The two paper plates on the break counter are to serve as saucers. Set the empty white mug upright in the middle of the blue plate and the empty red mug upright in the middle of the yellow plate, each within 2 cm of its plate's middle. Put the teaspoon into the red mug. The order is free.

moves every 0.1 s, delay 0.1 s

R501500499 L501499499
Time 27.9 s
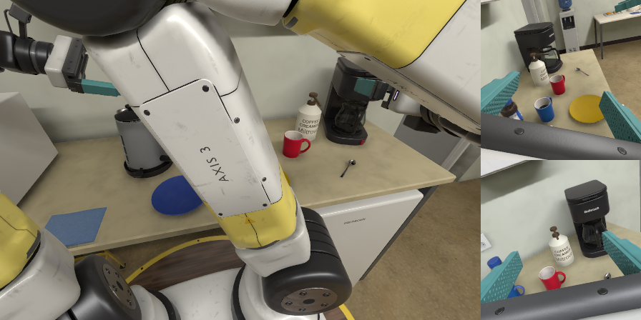C538 R574534351516521596598508482110e481491290 L439534378592525529517541410110e417488285

hold
R501502500499499501500
R501505502497497503500e507497495
R502509504496496504500e513494491
R503512505494495505500e518493489
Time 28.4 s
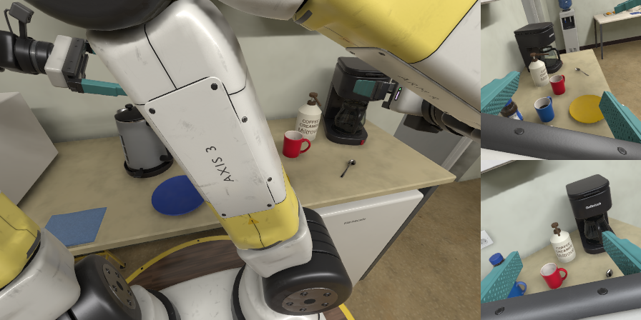C538 R574536352513525596598510484110e483490290 L440534378592525529517541410110e417488285

R502515507492493506500e523491487
R502519510490492507500e529490487
R503523512488491507500e535490488
R503525514487489507500e540490490
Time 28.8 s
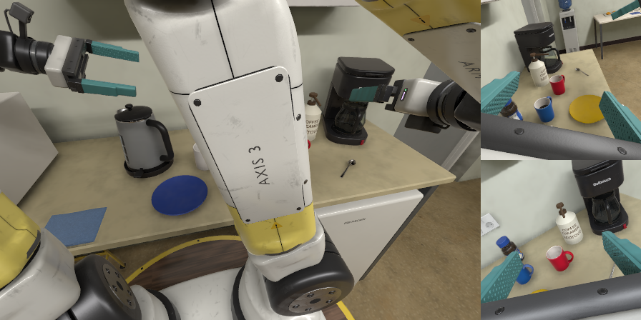C538 R575543357500538593598518493110e493486284 L439534378592525529517541410110e417488285

R502528516485488506500e544491493
R502531518484488505500e546493498
R502533521483488503500e548495504
R501534524483487501500e549497510
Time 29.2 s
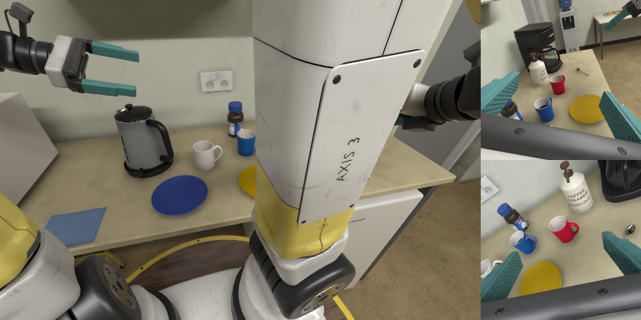C538 R575558366479557580596526506110e512484283 L439535379592525529517541410110e416489286

R500535528483487498500e548500516
R499536531484487496500e545502523
R497535535485487494500e541504530
R495534538487487493500
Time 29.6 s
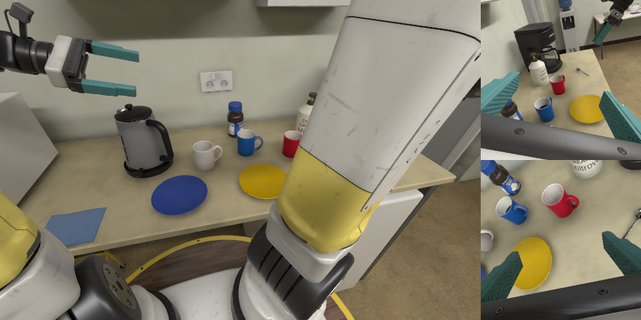C538 R575573380468575557595526519110e533483290 L439535379592525529517541410110e416489286

R492532541489487491500
R489530542491487490500
R485528544493488489500e516511541
R482525543495489490500e509512542
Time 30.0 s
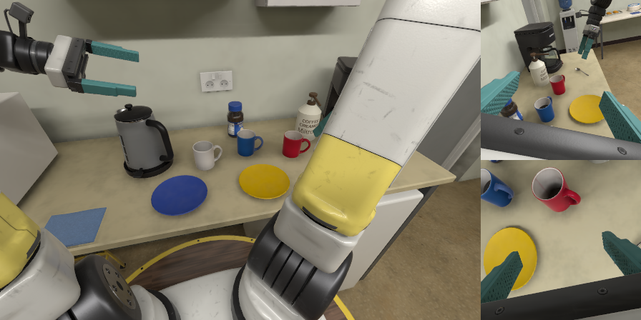C538 R571588398469588537592518534110e546487306 L439535379592525529517541410110e416489286

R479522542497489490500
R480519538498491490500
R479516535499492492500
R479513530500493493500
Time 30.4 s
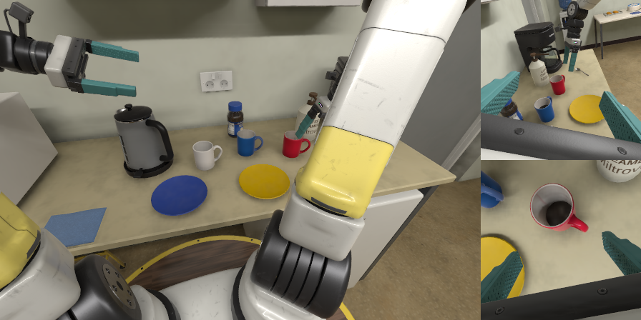C538 R562597416477593528588507547110e549492323 L439535379592525529517541410110e416489286

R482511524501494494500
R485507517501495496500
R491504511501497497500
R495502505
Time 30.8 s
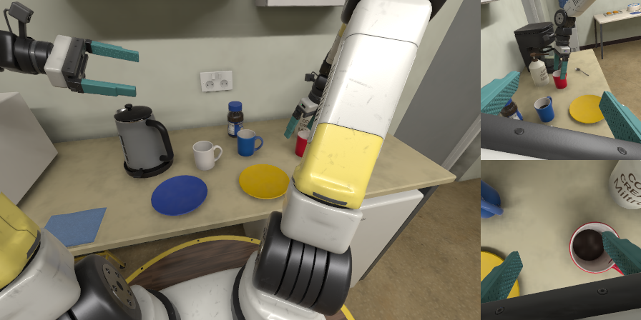C538 R555602426482595526583501555110e547496332 L439535379592525529517541410110e417489286

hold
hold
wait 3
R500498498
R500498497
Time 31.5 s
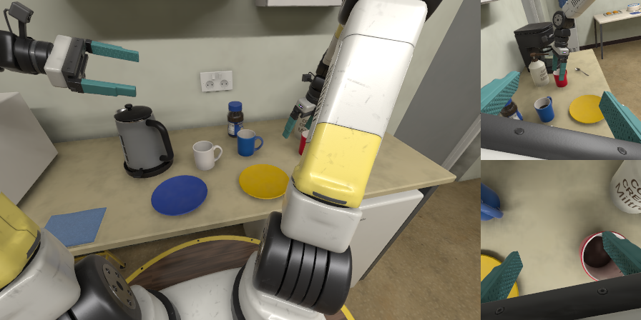C538 R554602427483595527583500555110e547496334 L439535379592525529517541410110e416489286

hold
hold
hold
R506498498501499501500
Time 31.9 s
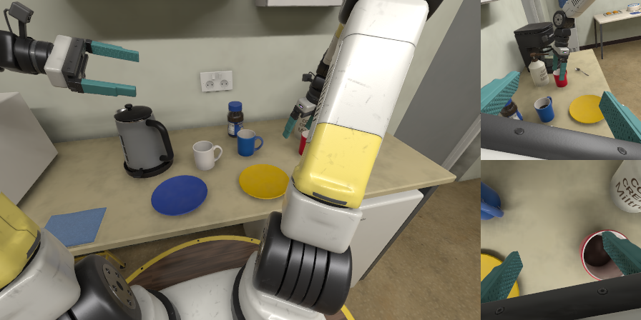C538 R554602427483595527583500555110e547496333 L439535379592525529517541410110e416489286

R514497497
R527495496503500502500
R535497497504500503500
R535507501505500503500
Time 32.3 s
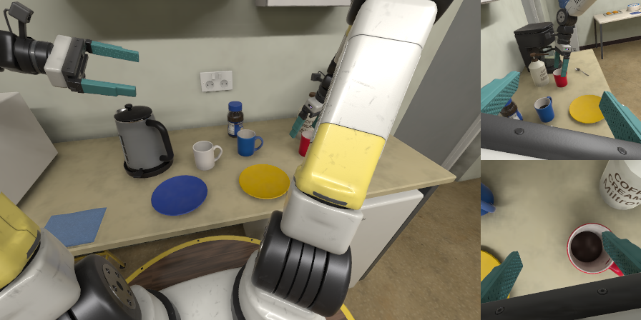C538 R563601426480594529583500556110e549496332 L439535379592525529517541410110e417489286

R526520506505500503500
R510530510504500502500
R496534512502500501500
R491530511
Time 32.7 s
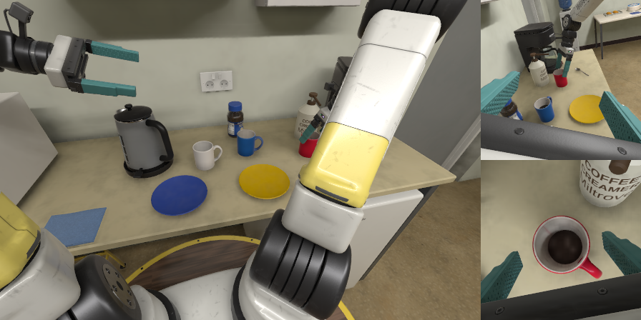C538 R570611429476591534583500556110e556501336 L439535379592525529517541410110e416489286

R493522508
R496512504
R498506501
hold
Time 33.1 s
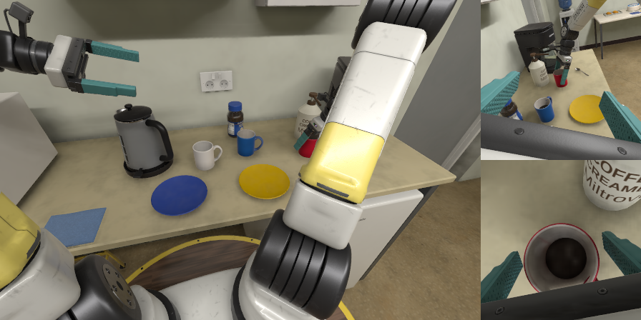C538 R568619433476591535583500556110e558505342 L439535379592525529517541410110e416489286

hold
R500499499500500500460
R500499499500500500460
R499499499500500500460
hold
R500499499
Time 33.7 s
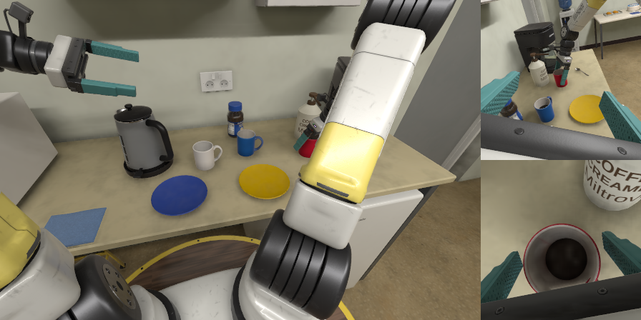C538 R568620433476591535583500556104e558506343 L439535379592525529517541410110e416489286

R500499499501500500468
hold
hold
R500499499
R500496499
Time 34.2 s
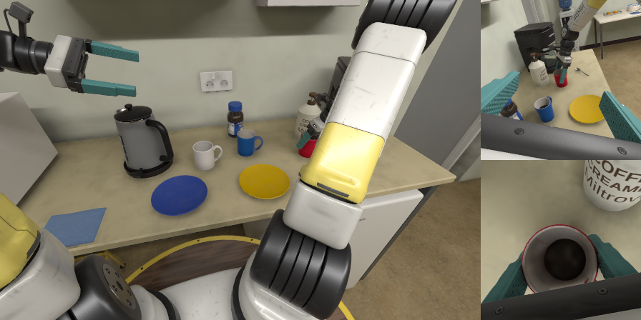C538 R568620433477591535583500556075e558506342 L439535379592525529517541410110e416489286

R500492499
R498483498
R497476496
R497477495500500500500
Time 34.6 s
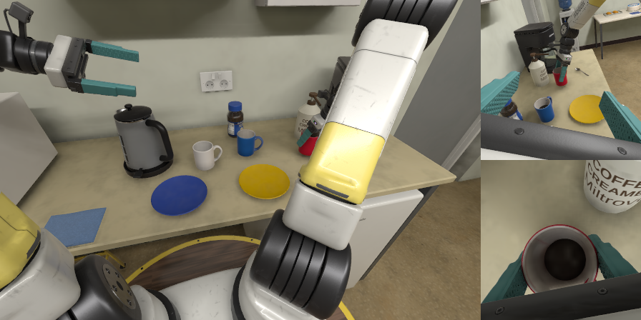C538 R567615433476590535583500556075e557504341 L439535379592525529517541410110e416489286

R497484496
R498491497
R499496498
hold
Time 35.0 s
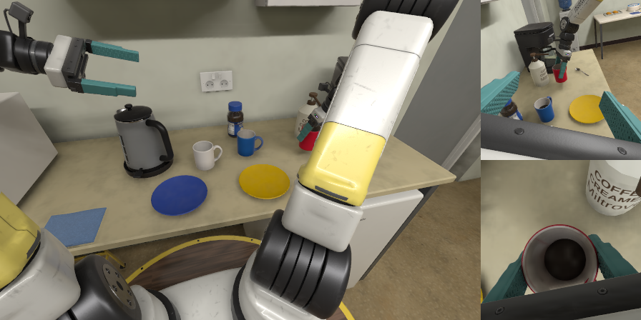C538 R567610431476591535583500556075e555501338 L439535379592525529517541410110e416489286

hold
R494498494500498500500
R487498488500495500500
R477497479500490500500
R469497470500486500500
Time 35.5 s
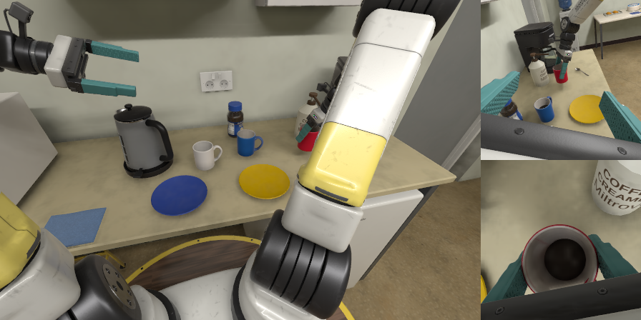C538 R564610429475591534581500559075e554500336 L439535379592525529517541410110e416489286

R463497465500484500500
R461498464500484500500
R461498464499483500500
R461498464499483500500
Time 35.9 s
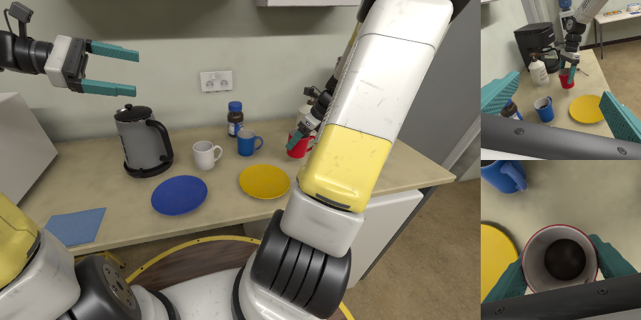C538 R549609416468590528566499575075e551495328 L439535379592525529517541410110e416489286

R461499463500483501500
R461499463500483501500
R462500464500483500500
R463501465499484500500
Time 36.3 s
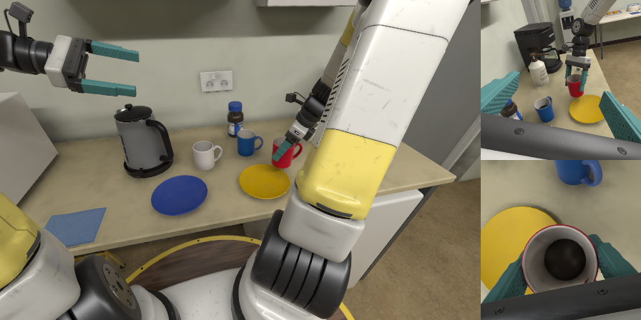C538 R532609400462590519545500589075e547491321 L439535379592525529517541410110e416489286

R467503468499486500500
R473506474500488500500
R485512484500491500500
R495516493500495500500
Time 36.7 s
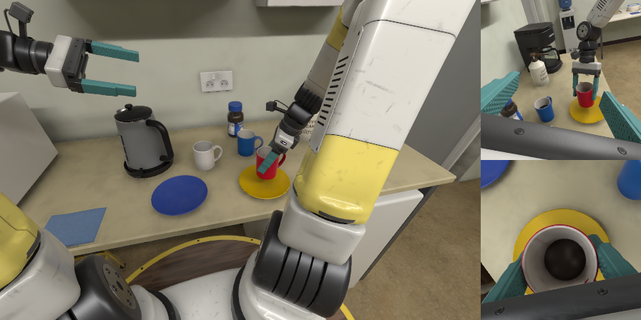C538 R518611387459591510524500597075e543488316 L439535379592525529517541410110e417489286

R499516498500497501500
R501512499
R501507499500500500500
R500503499500500499524
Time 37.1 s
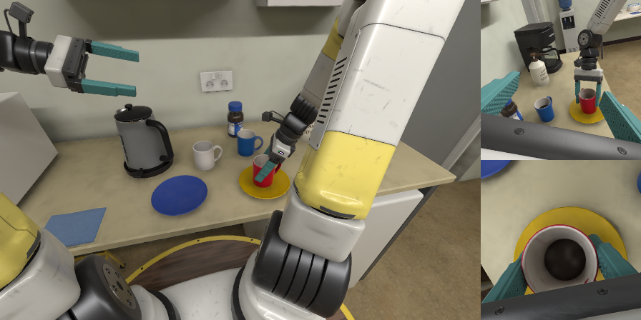C538 R516618386458590508519500598075e545490321 L439535379592525529517541410110e416489286

R500501499
hold
hold
hold
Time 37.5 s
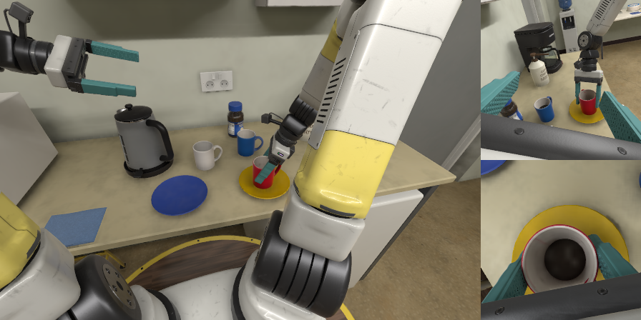C538 R516619386459591508519500598075e545491322 L439535379592525529517541410110e417489286

hold
hold
hold
R502495499
R505489498
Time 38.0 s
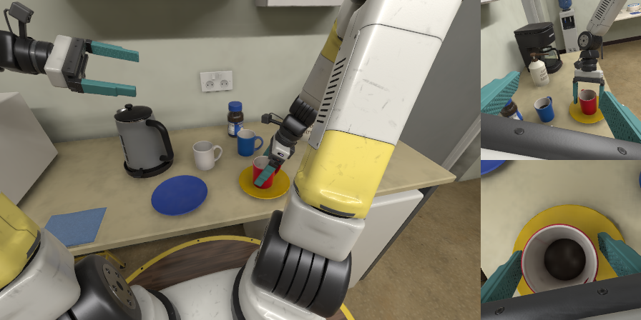C538 R516619386459591508519500598099e545491322 L439535379592525529517541410110e417489286

R511476497
R518464496501499499500
R526460497502494496500
R532463498502490493500
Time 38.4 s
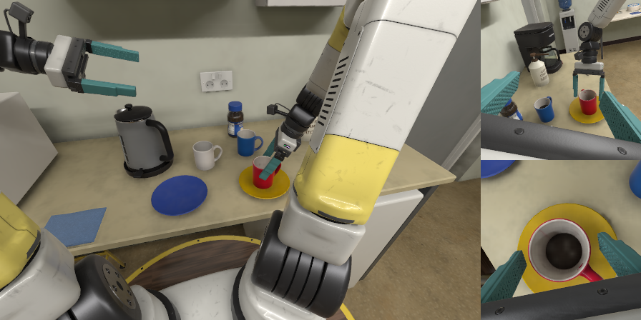C538 R521610385459591508518499598099e543488314 L439535379592525529517541410110e416489286

R539475502502487491500 L500500499
R544488506503486489494
R546496508503485489500
R547499509504485489475
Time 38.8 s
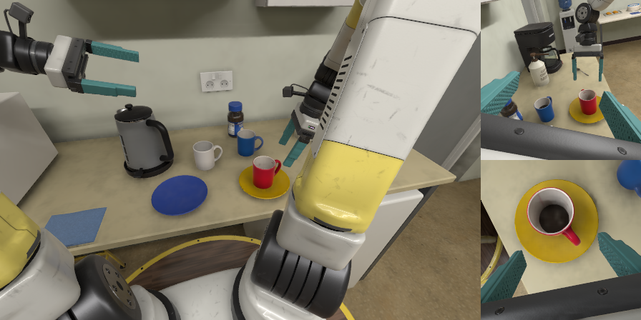C538 R537598386470595506500494600099e542486309 L439535379592525529517541410110e416489286

R548501509504485489500
R547502510504486488470
R546503510504486488500
R546505510504485489487
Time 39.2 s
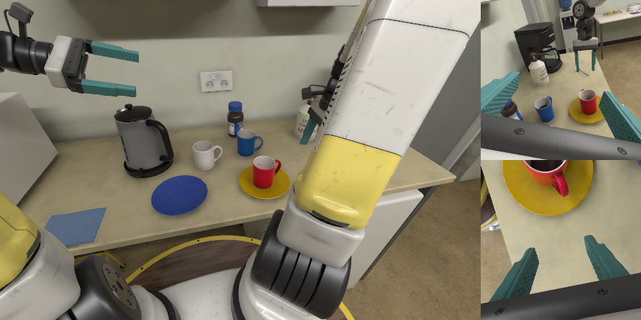C538 R558599390485599506476490597063e545488313 L439535379592525529517541410110e416489286

R546508510504485489500e513506511
R545510511504486488482
R544513510504486488500
R541518510504485489500
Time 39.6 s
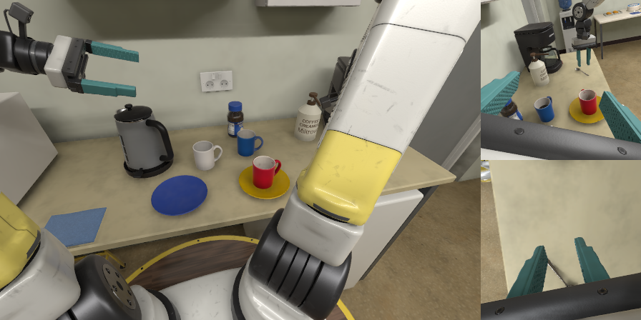C538 R578602395499600510454491588032e549490317 L439535379592525529517541410110e416489286

R537525509504486489500
R532530508504486489500
R522534505504487489500
R514535503504489491500
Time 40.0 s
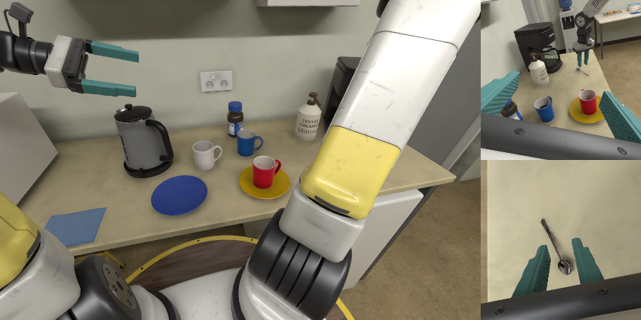C538 R594613400512598516435496576032e555494324 L439535379592525529517541410110e416489286

R506526501503493494500
R501514500501497497500
R499504499
R499501499
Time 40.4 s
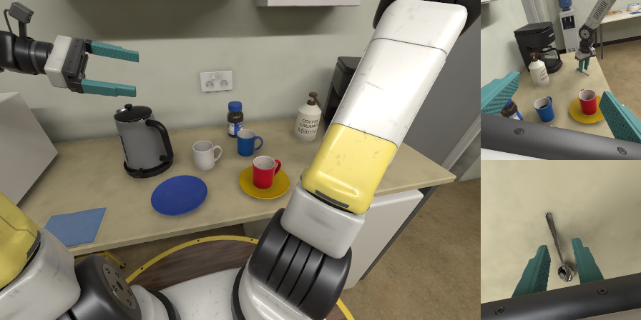C538 R598624401519596521426500567032e557497329 L439535379592525529517541410110e416489286

hold
hold
hold
R501501498
R501503497
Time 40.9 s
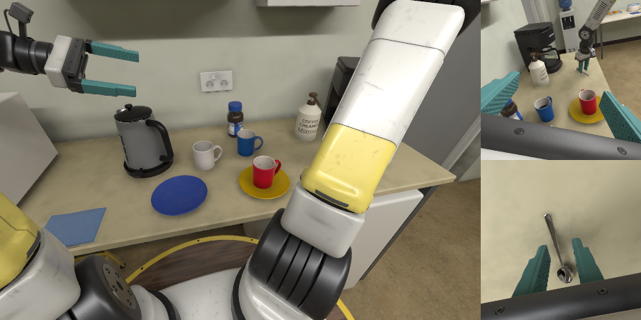C538 R598624401519596521426500568032e557498329 L439535379592525529517541410110e416489286

R501504497
R501504497
R501504497
R501504497
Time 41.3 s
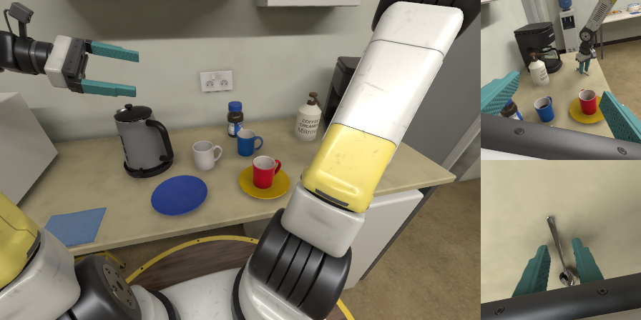C538 R598627400519596521426500568032e558498330 L439535379592525529517541410110e416489286

R501504498
R500504499
R499504499
R499503499
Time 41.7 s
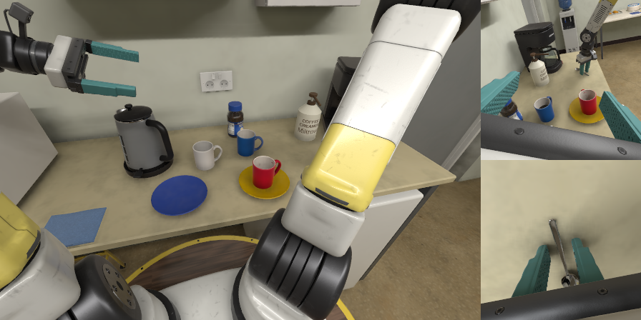C538 R599629400519596521426500568032e558499331 L439535379592525529517541410110e416489286

R500503499
R500504499
R500499499
hold
hold
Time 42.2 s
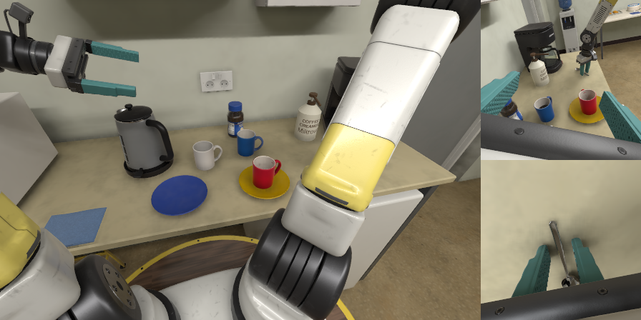C538 R599629400520596521426500568032e558499332 L439535379592525529517541410110e416489286

hold
hold
hold
R500499499500500500468
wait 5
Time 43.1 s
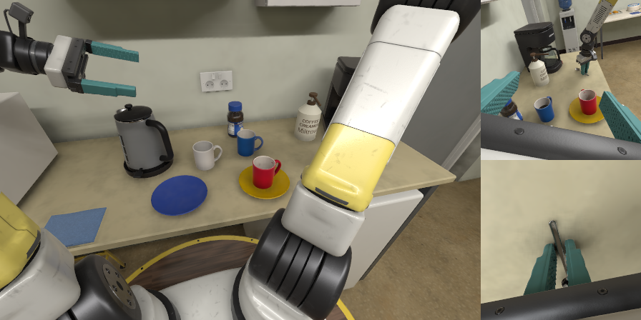C538 R599629400519596521426500568007e558499331 L439535379592525529517541410110e416489286

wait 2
R500497499
R500493499
R500487499
R500480499
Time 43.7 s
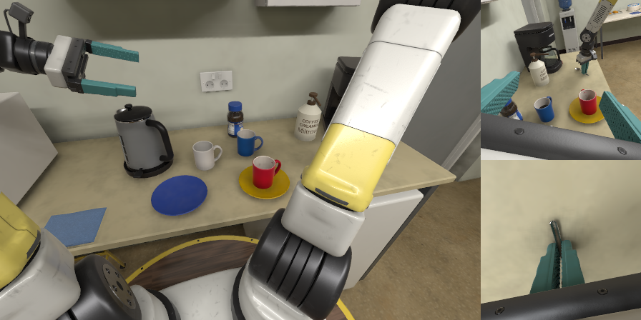C538 R599628400519596521426500568006e558499331 L439535379592525529517541410110e416489286

R500478499
R500483499
R500489499
hold
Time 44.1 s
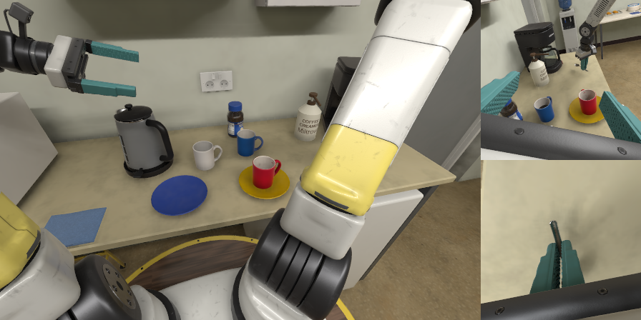C538 R599620400519596521426500568006e556496327 L439535379592525529517541410110e416489286

hold
hold
R498492500500502502500
R496482500499504504500
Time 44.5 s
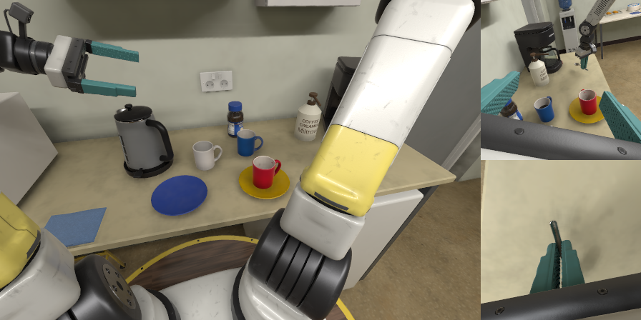C538 R599619400519596521426500568006e556496326 L439535379592525529517541410110e416489286

R490469500498506508500
R483460500497508511500
R474457498496510513500
R466459496496511514500
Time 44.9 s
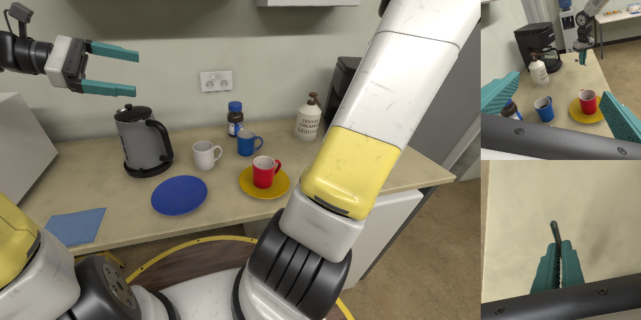C538 R594607400511598517433494574006e554493322 L439535379592525529517541410110e416489286

R460464494496511515500
R457470493496511515500
R456476493495511515500
R456480493495511515500
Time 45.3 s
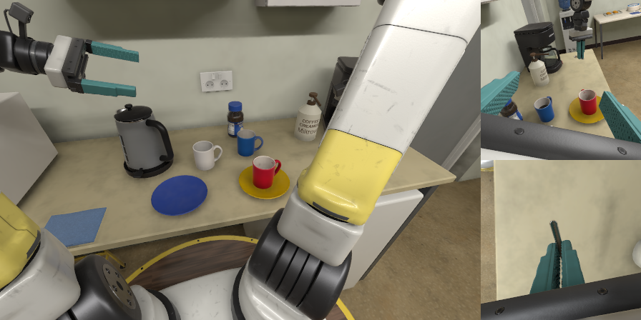C538 R578592398492599511448486585006e550490317 L439535379592525529517541410110e416489286

R457483493496511515500
R457486493496511515500
R457488493495511515500
R458489493496511515500
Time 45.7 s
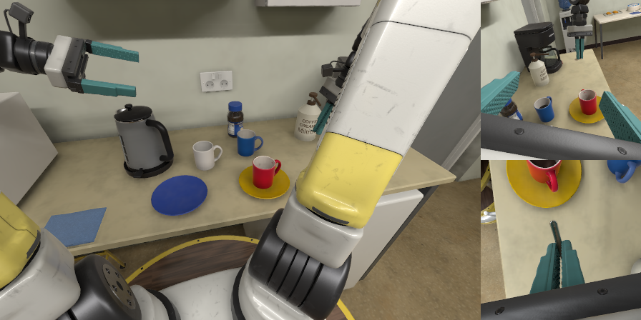C538 R559584396472596508467483593006e547489314 L439535379592525529517541410110e416489286

R460491493496511515500
R461492493496511515500
R462492493496511515500
R463493492496511515500
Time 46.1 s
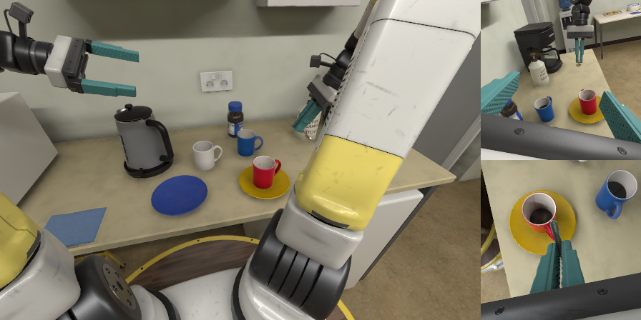C538 R541580393453588508487484598006e545488311 L439535379592525529517541410110e416489286

R464495492496511515500
R464496493496511515500
R465498492496511515500
R466500492496511514500
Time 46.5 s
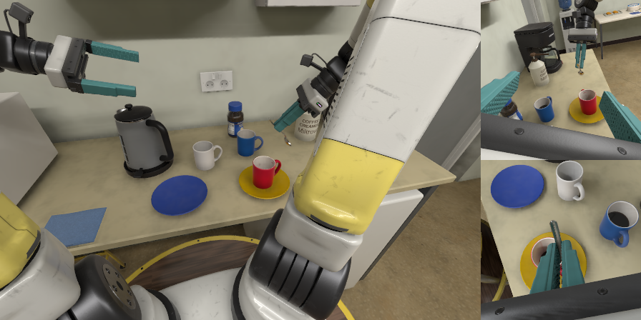C538 R525578391437576512506489599006e543486308 L439535379592525529517541410110e416489286

R469506492496510513500
R473512491497508511500
R486520494498506507500
R499526497499503504500
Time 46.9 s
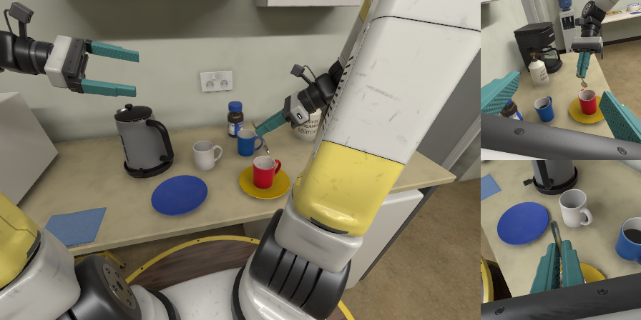C538 R512581388425564518522498597006e542486306 L439535379592525529517541410110e416489286

R506528498
R506526498
R505523497
R505521498
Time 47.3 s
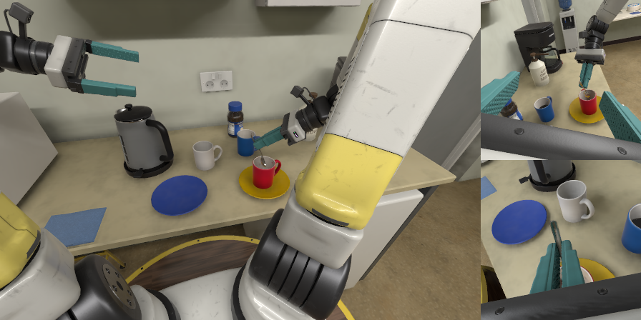C538 R512592387423561520525500597006e546488314 L439535379592525529517541410110e416489286

R505520498e513507513
R505519498
R505516498
R504514498
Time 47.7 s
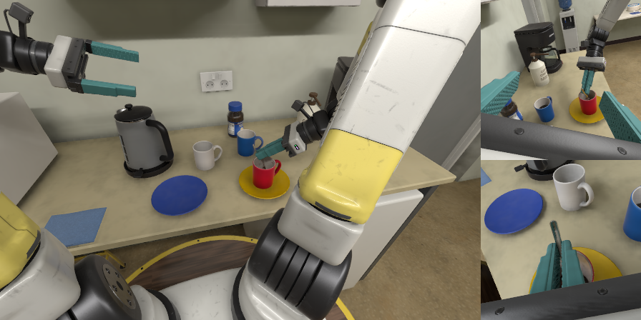C538 R514601386423561520525500597006e552492319 L439535379592525529517541410110e416489286

R503510498
R501506498500500500515
R500502499
R500500499
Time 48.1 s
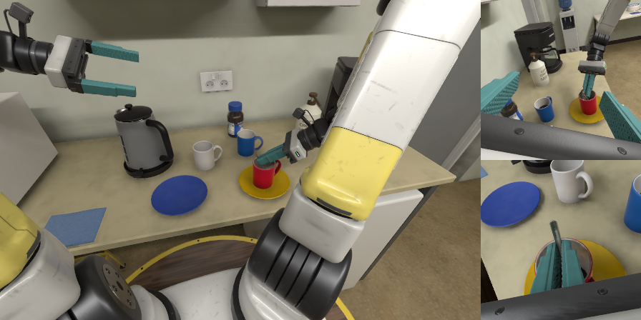C538 R515606386423561520525500597006e554493322 L439535379592525529517541410110e416489286

hold
hold
hold
hold
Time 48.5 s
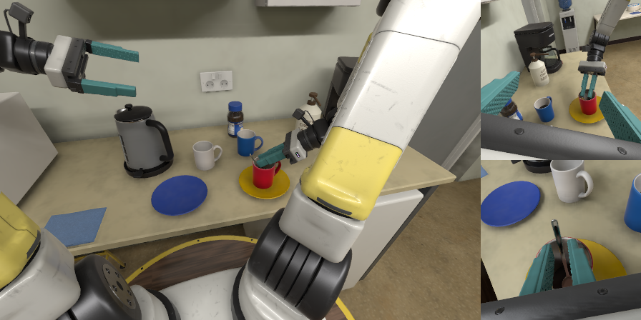C538 R515606386423561520525500597021e554494323 L439535379592525529517541410110e416489286

hold
R502495498
R506489498
R512476496
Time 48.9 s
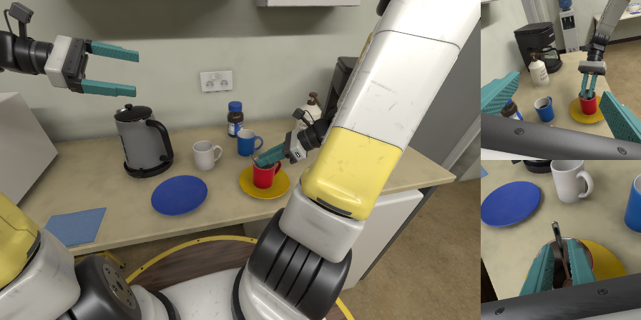C538 R516606386423561520525500597021e554493322 L439535379592525529517541410110e416489286

R514465496500501499500
R506461499499501495500
R493465505497500492519
R474479513497500489500
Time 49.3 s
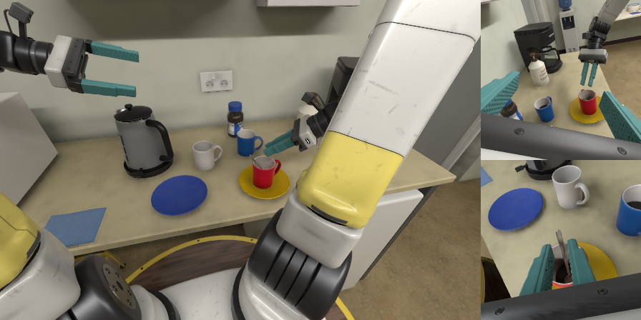C538 R520593385426564520526499597021e547488312 L439535379592525529517541410110e416489286

R461494519497501487540
R455502521496501487536
R455505521496501487540
R455508520497501487500
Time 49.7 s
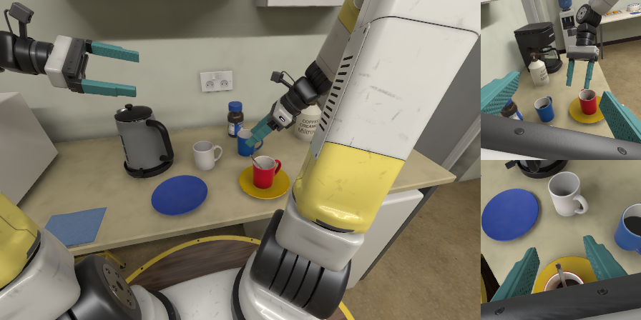C538 R505588393439577516526500597065e541486309 L439535379592525529517541410110e416489286

R455509519497501487523
R455510519497501487500
R456512520497502487500
R459516518497502488500
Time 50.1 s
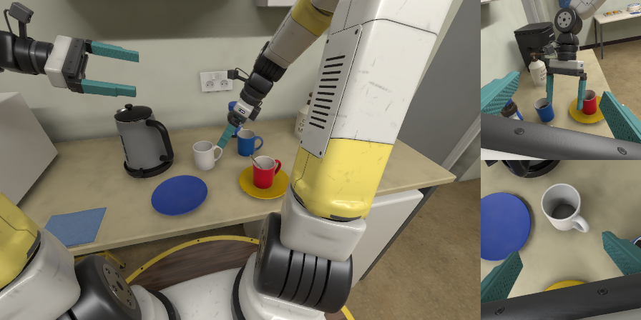C538 R486592402456589512527500596110e538488320 L439535379592525529517541410110e417489286

R464518515498501489500
R476516510499501493500
R488513505499501496500
R497507501
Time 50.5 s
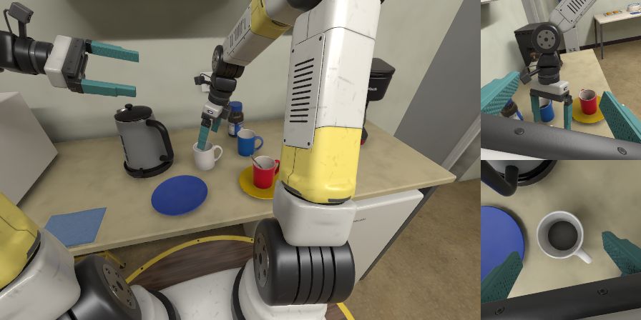C538 R470600409470595509528500596110e529493335 L439536379592525529517541410110e417489286

hold
hold
hold
hold
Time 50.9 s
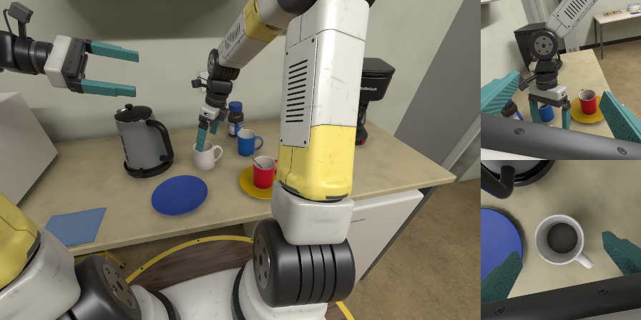C538 R469602409472596508529500596110e528494337 L439535379592525529517541410110e417489286

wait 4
R500506500
R497515501
R493527501
R490535502e495514524
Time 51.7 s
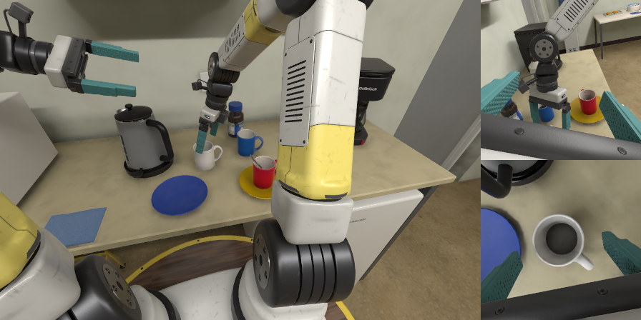C538 R469605410472596508529500596110e527495339 L439535379592525529517541410110e417489286

R491533502
R493526501
R495516500
R498507500
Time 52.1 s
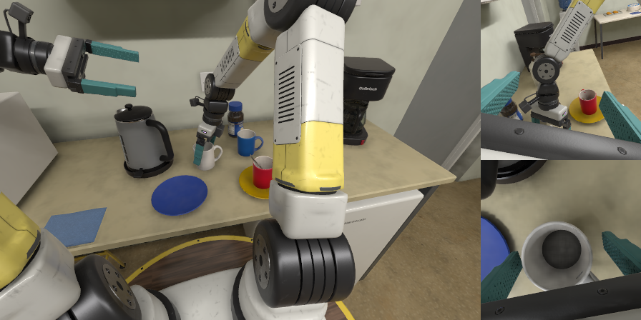C538 R465619411472596508529500596110e525501347 L439535379592525529517541410110e417489286

R500502500
hold
hold
R500499499501500500460
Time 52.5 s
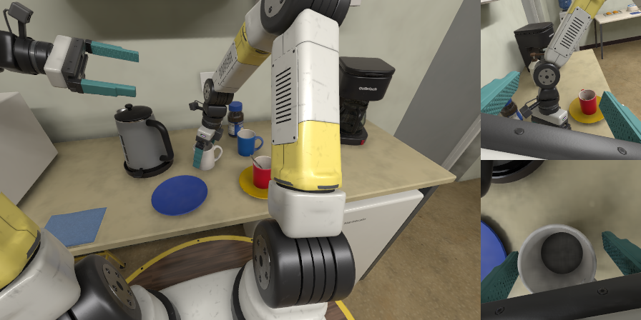C538 R464621411472596508529500596110e524502348 L439535379592525529517541410110e417489286

R500499499501500500460
R501499499500500500460
R501499499500500500460
R501499499500500500475
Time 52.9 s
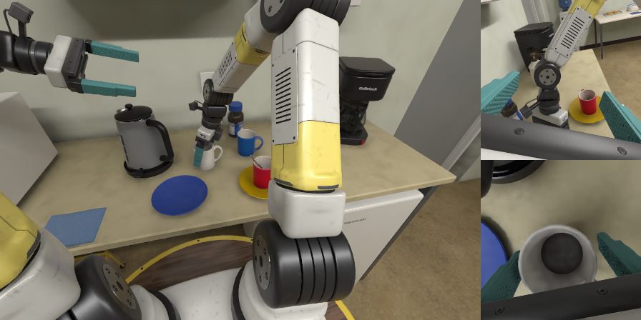C538 R464621411472595509529499596086e524501348 L439535379592525529517541410110e417489286

hold
hold
hold
hold
R500496499
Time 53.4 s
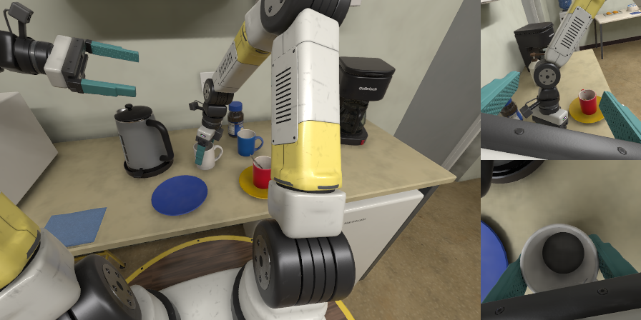C538 R464621411472596509529500596075e524501348 L439535379592525529517541410110e417489286

R500492499
R500483497
R499477496
R499478495
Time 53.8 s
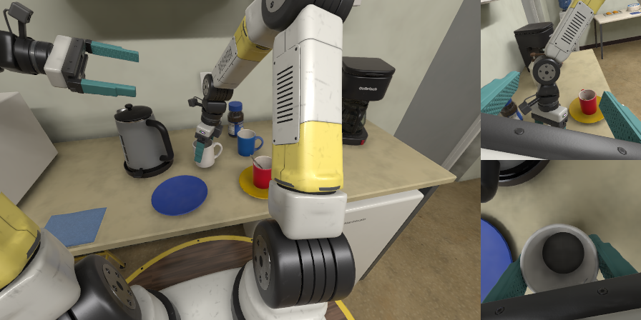C538 R464616410472596509529500596075e524500346 L439535379592525529517541410110e417489286

R499484495
R500492496
R500497498
hold
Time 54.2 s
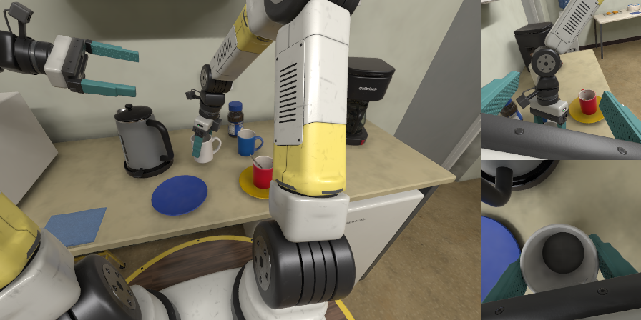C538 R463611409472596509529499596075e525497342 L439535379592525529517541410110e417489286

hold
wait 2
R498498493
R495498484
R490497472
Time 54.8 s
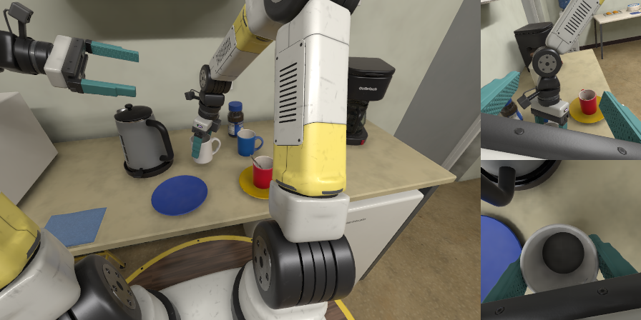C538 R462611407472596509529500596075e524497341 L439535379592525529517541410110e417489286

R486497463
R483498456
R482499454
R482499454
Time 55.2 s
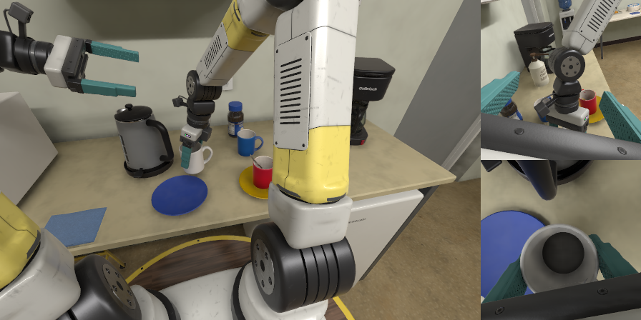C538 R457609389472595509529499596075e523491332 L440534377592525529517541410110e417488284

R482501455
R484504460
R488507468
R494513482
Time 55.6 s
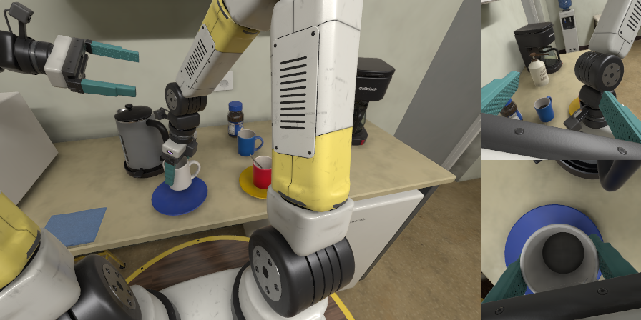C538 R449610372472596509529499596075e520488324 L440534377592525529517541410110e417488285

R499517493
R500516498
R501511499
R501506499
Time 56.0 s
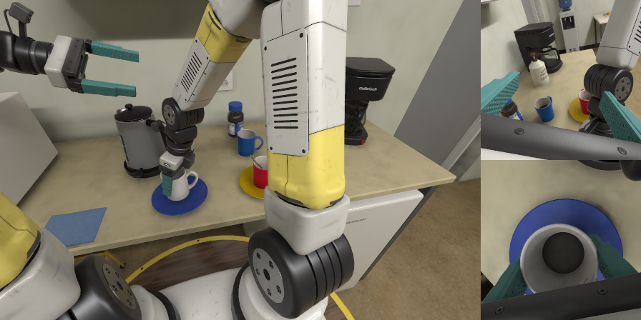C538 R448617369472596509529500596075e517489326 L440534377592525529517541410110e417488284

R501503500500500501524
R501501500
R501501500500500500500
hold
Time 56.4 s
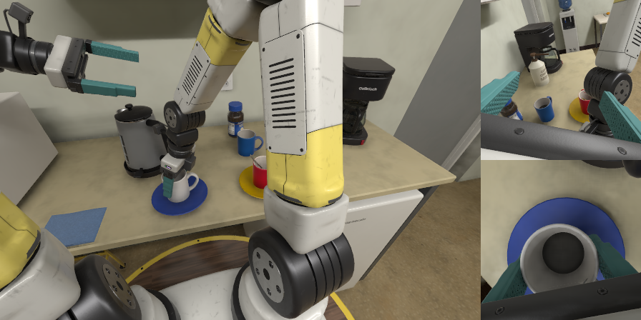C538 R448619369471595509529500596075e516489327 L440534377592525529517541410110e417488285

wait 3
R501499499
hold
hold
R502495499e505500501
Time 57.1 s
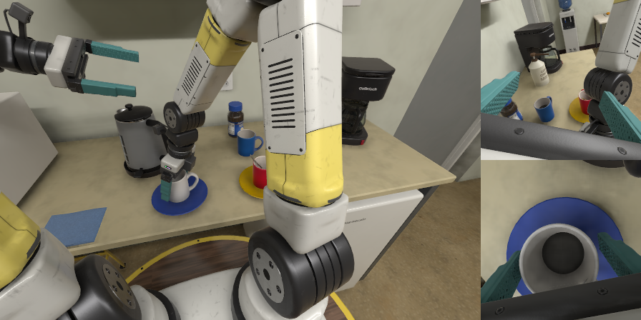C538 R448619369471595509529500596099e516489327 L440534377592525529517541410110e417488284

R504489498
R508477497
R511466495
R518461495
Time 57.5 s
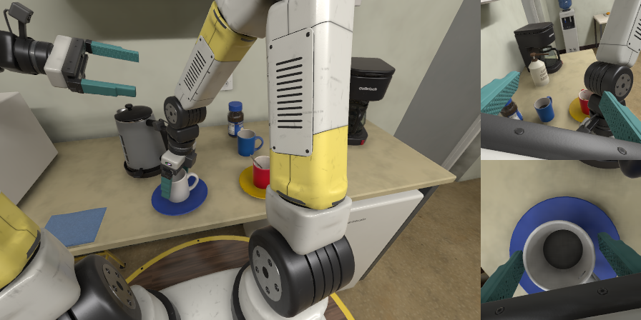C538 R449614368471595509529500596099e520488324 L440534377592525529517541410110e417488284

R525462494
R533467492
R538473491
R540477491
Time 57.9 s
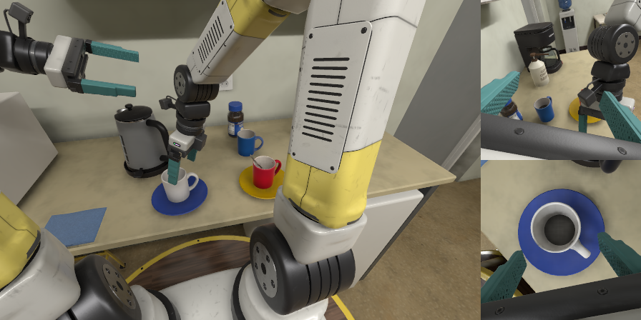C538 R459598366471595509529500596099e530483307 L439534377592525529517541410110e417488285

R538481492
R529486494
R519492496
R509496497
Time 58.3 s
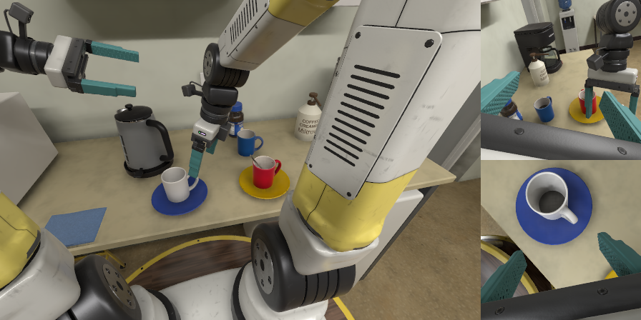C538 R474591365471595509529500596099e536484293 L439535379592525529517541410110e416489286

R503499498
hold
hold
hold
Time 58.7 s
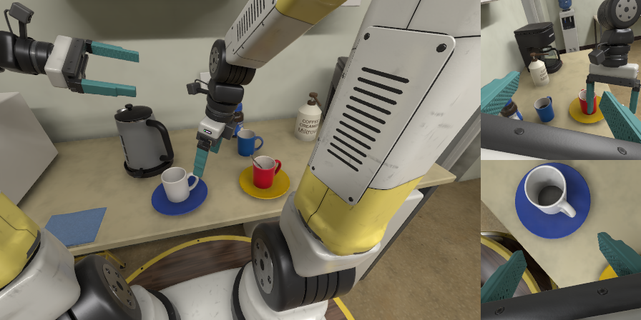C538 R476590364471595509529500596099e536484291 L439535379592525529517541410110e417489286

hold
hold
hold
hold
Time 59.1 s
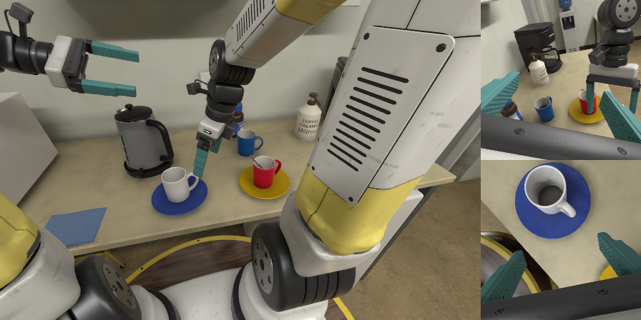C538 R476590364471595509529500596099e536484292 L439535379592525529517541410110e417489286

hold
hold
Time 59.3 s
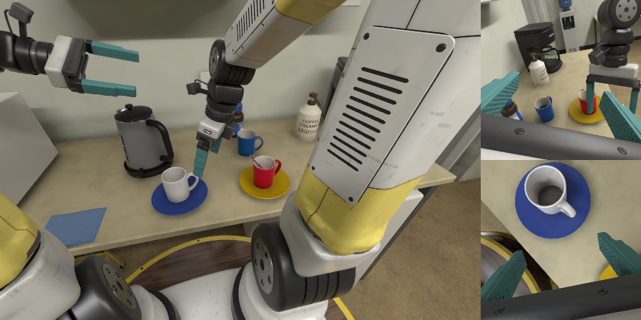C538 R476590364471595509529500596099e536484292 L439535379592525529517541410110e417489286

hold
hold
hold
R500499499
done
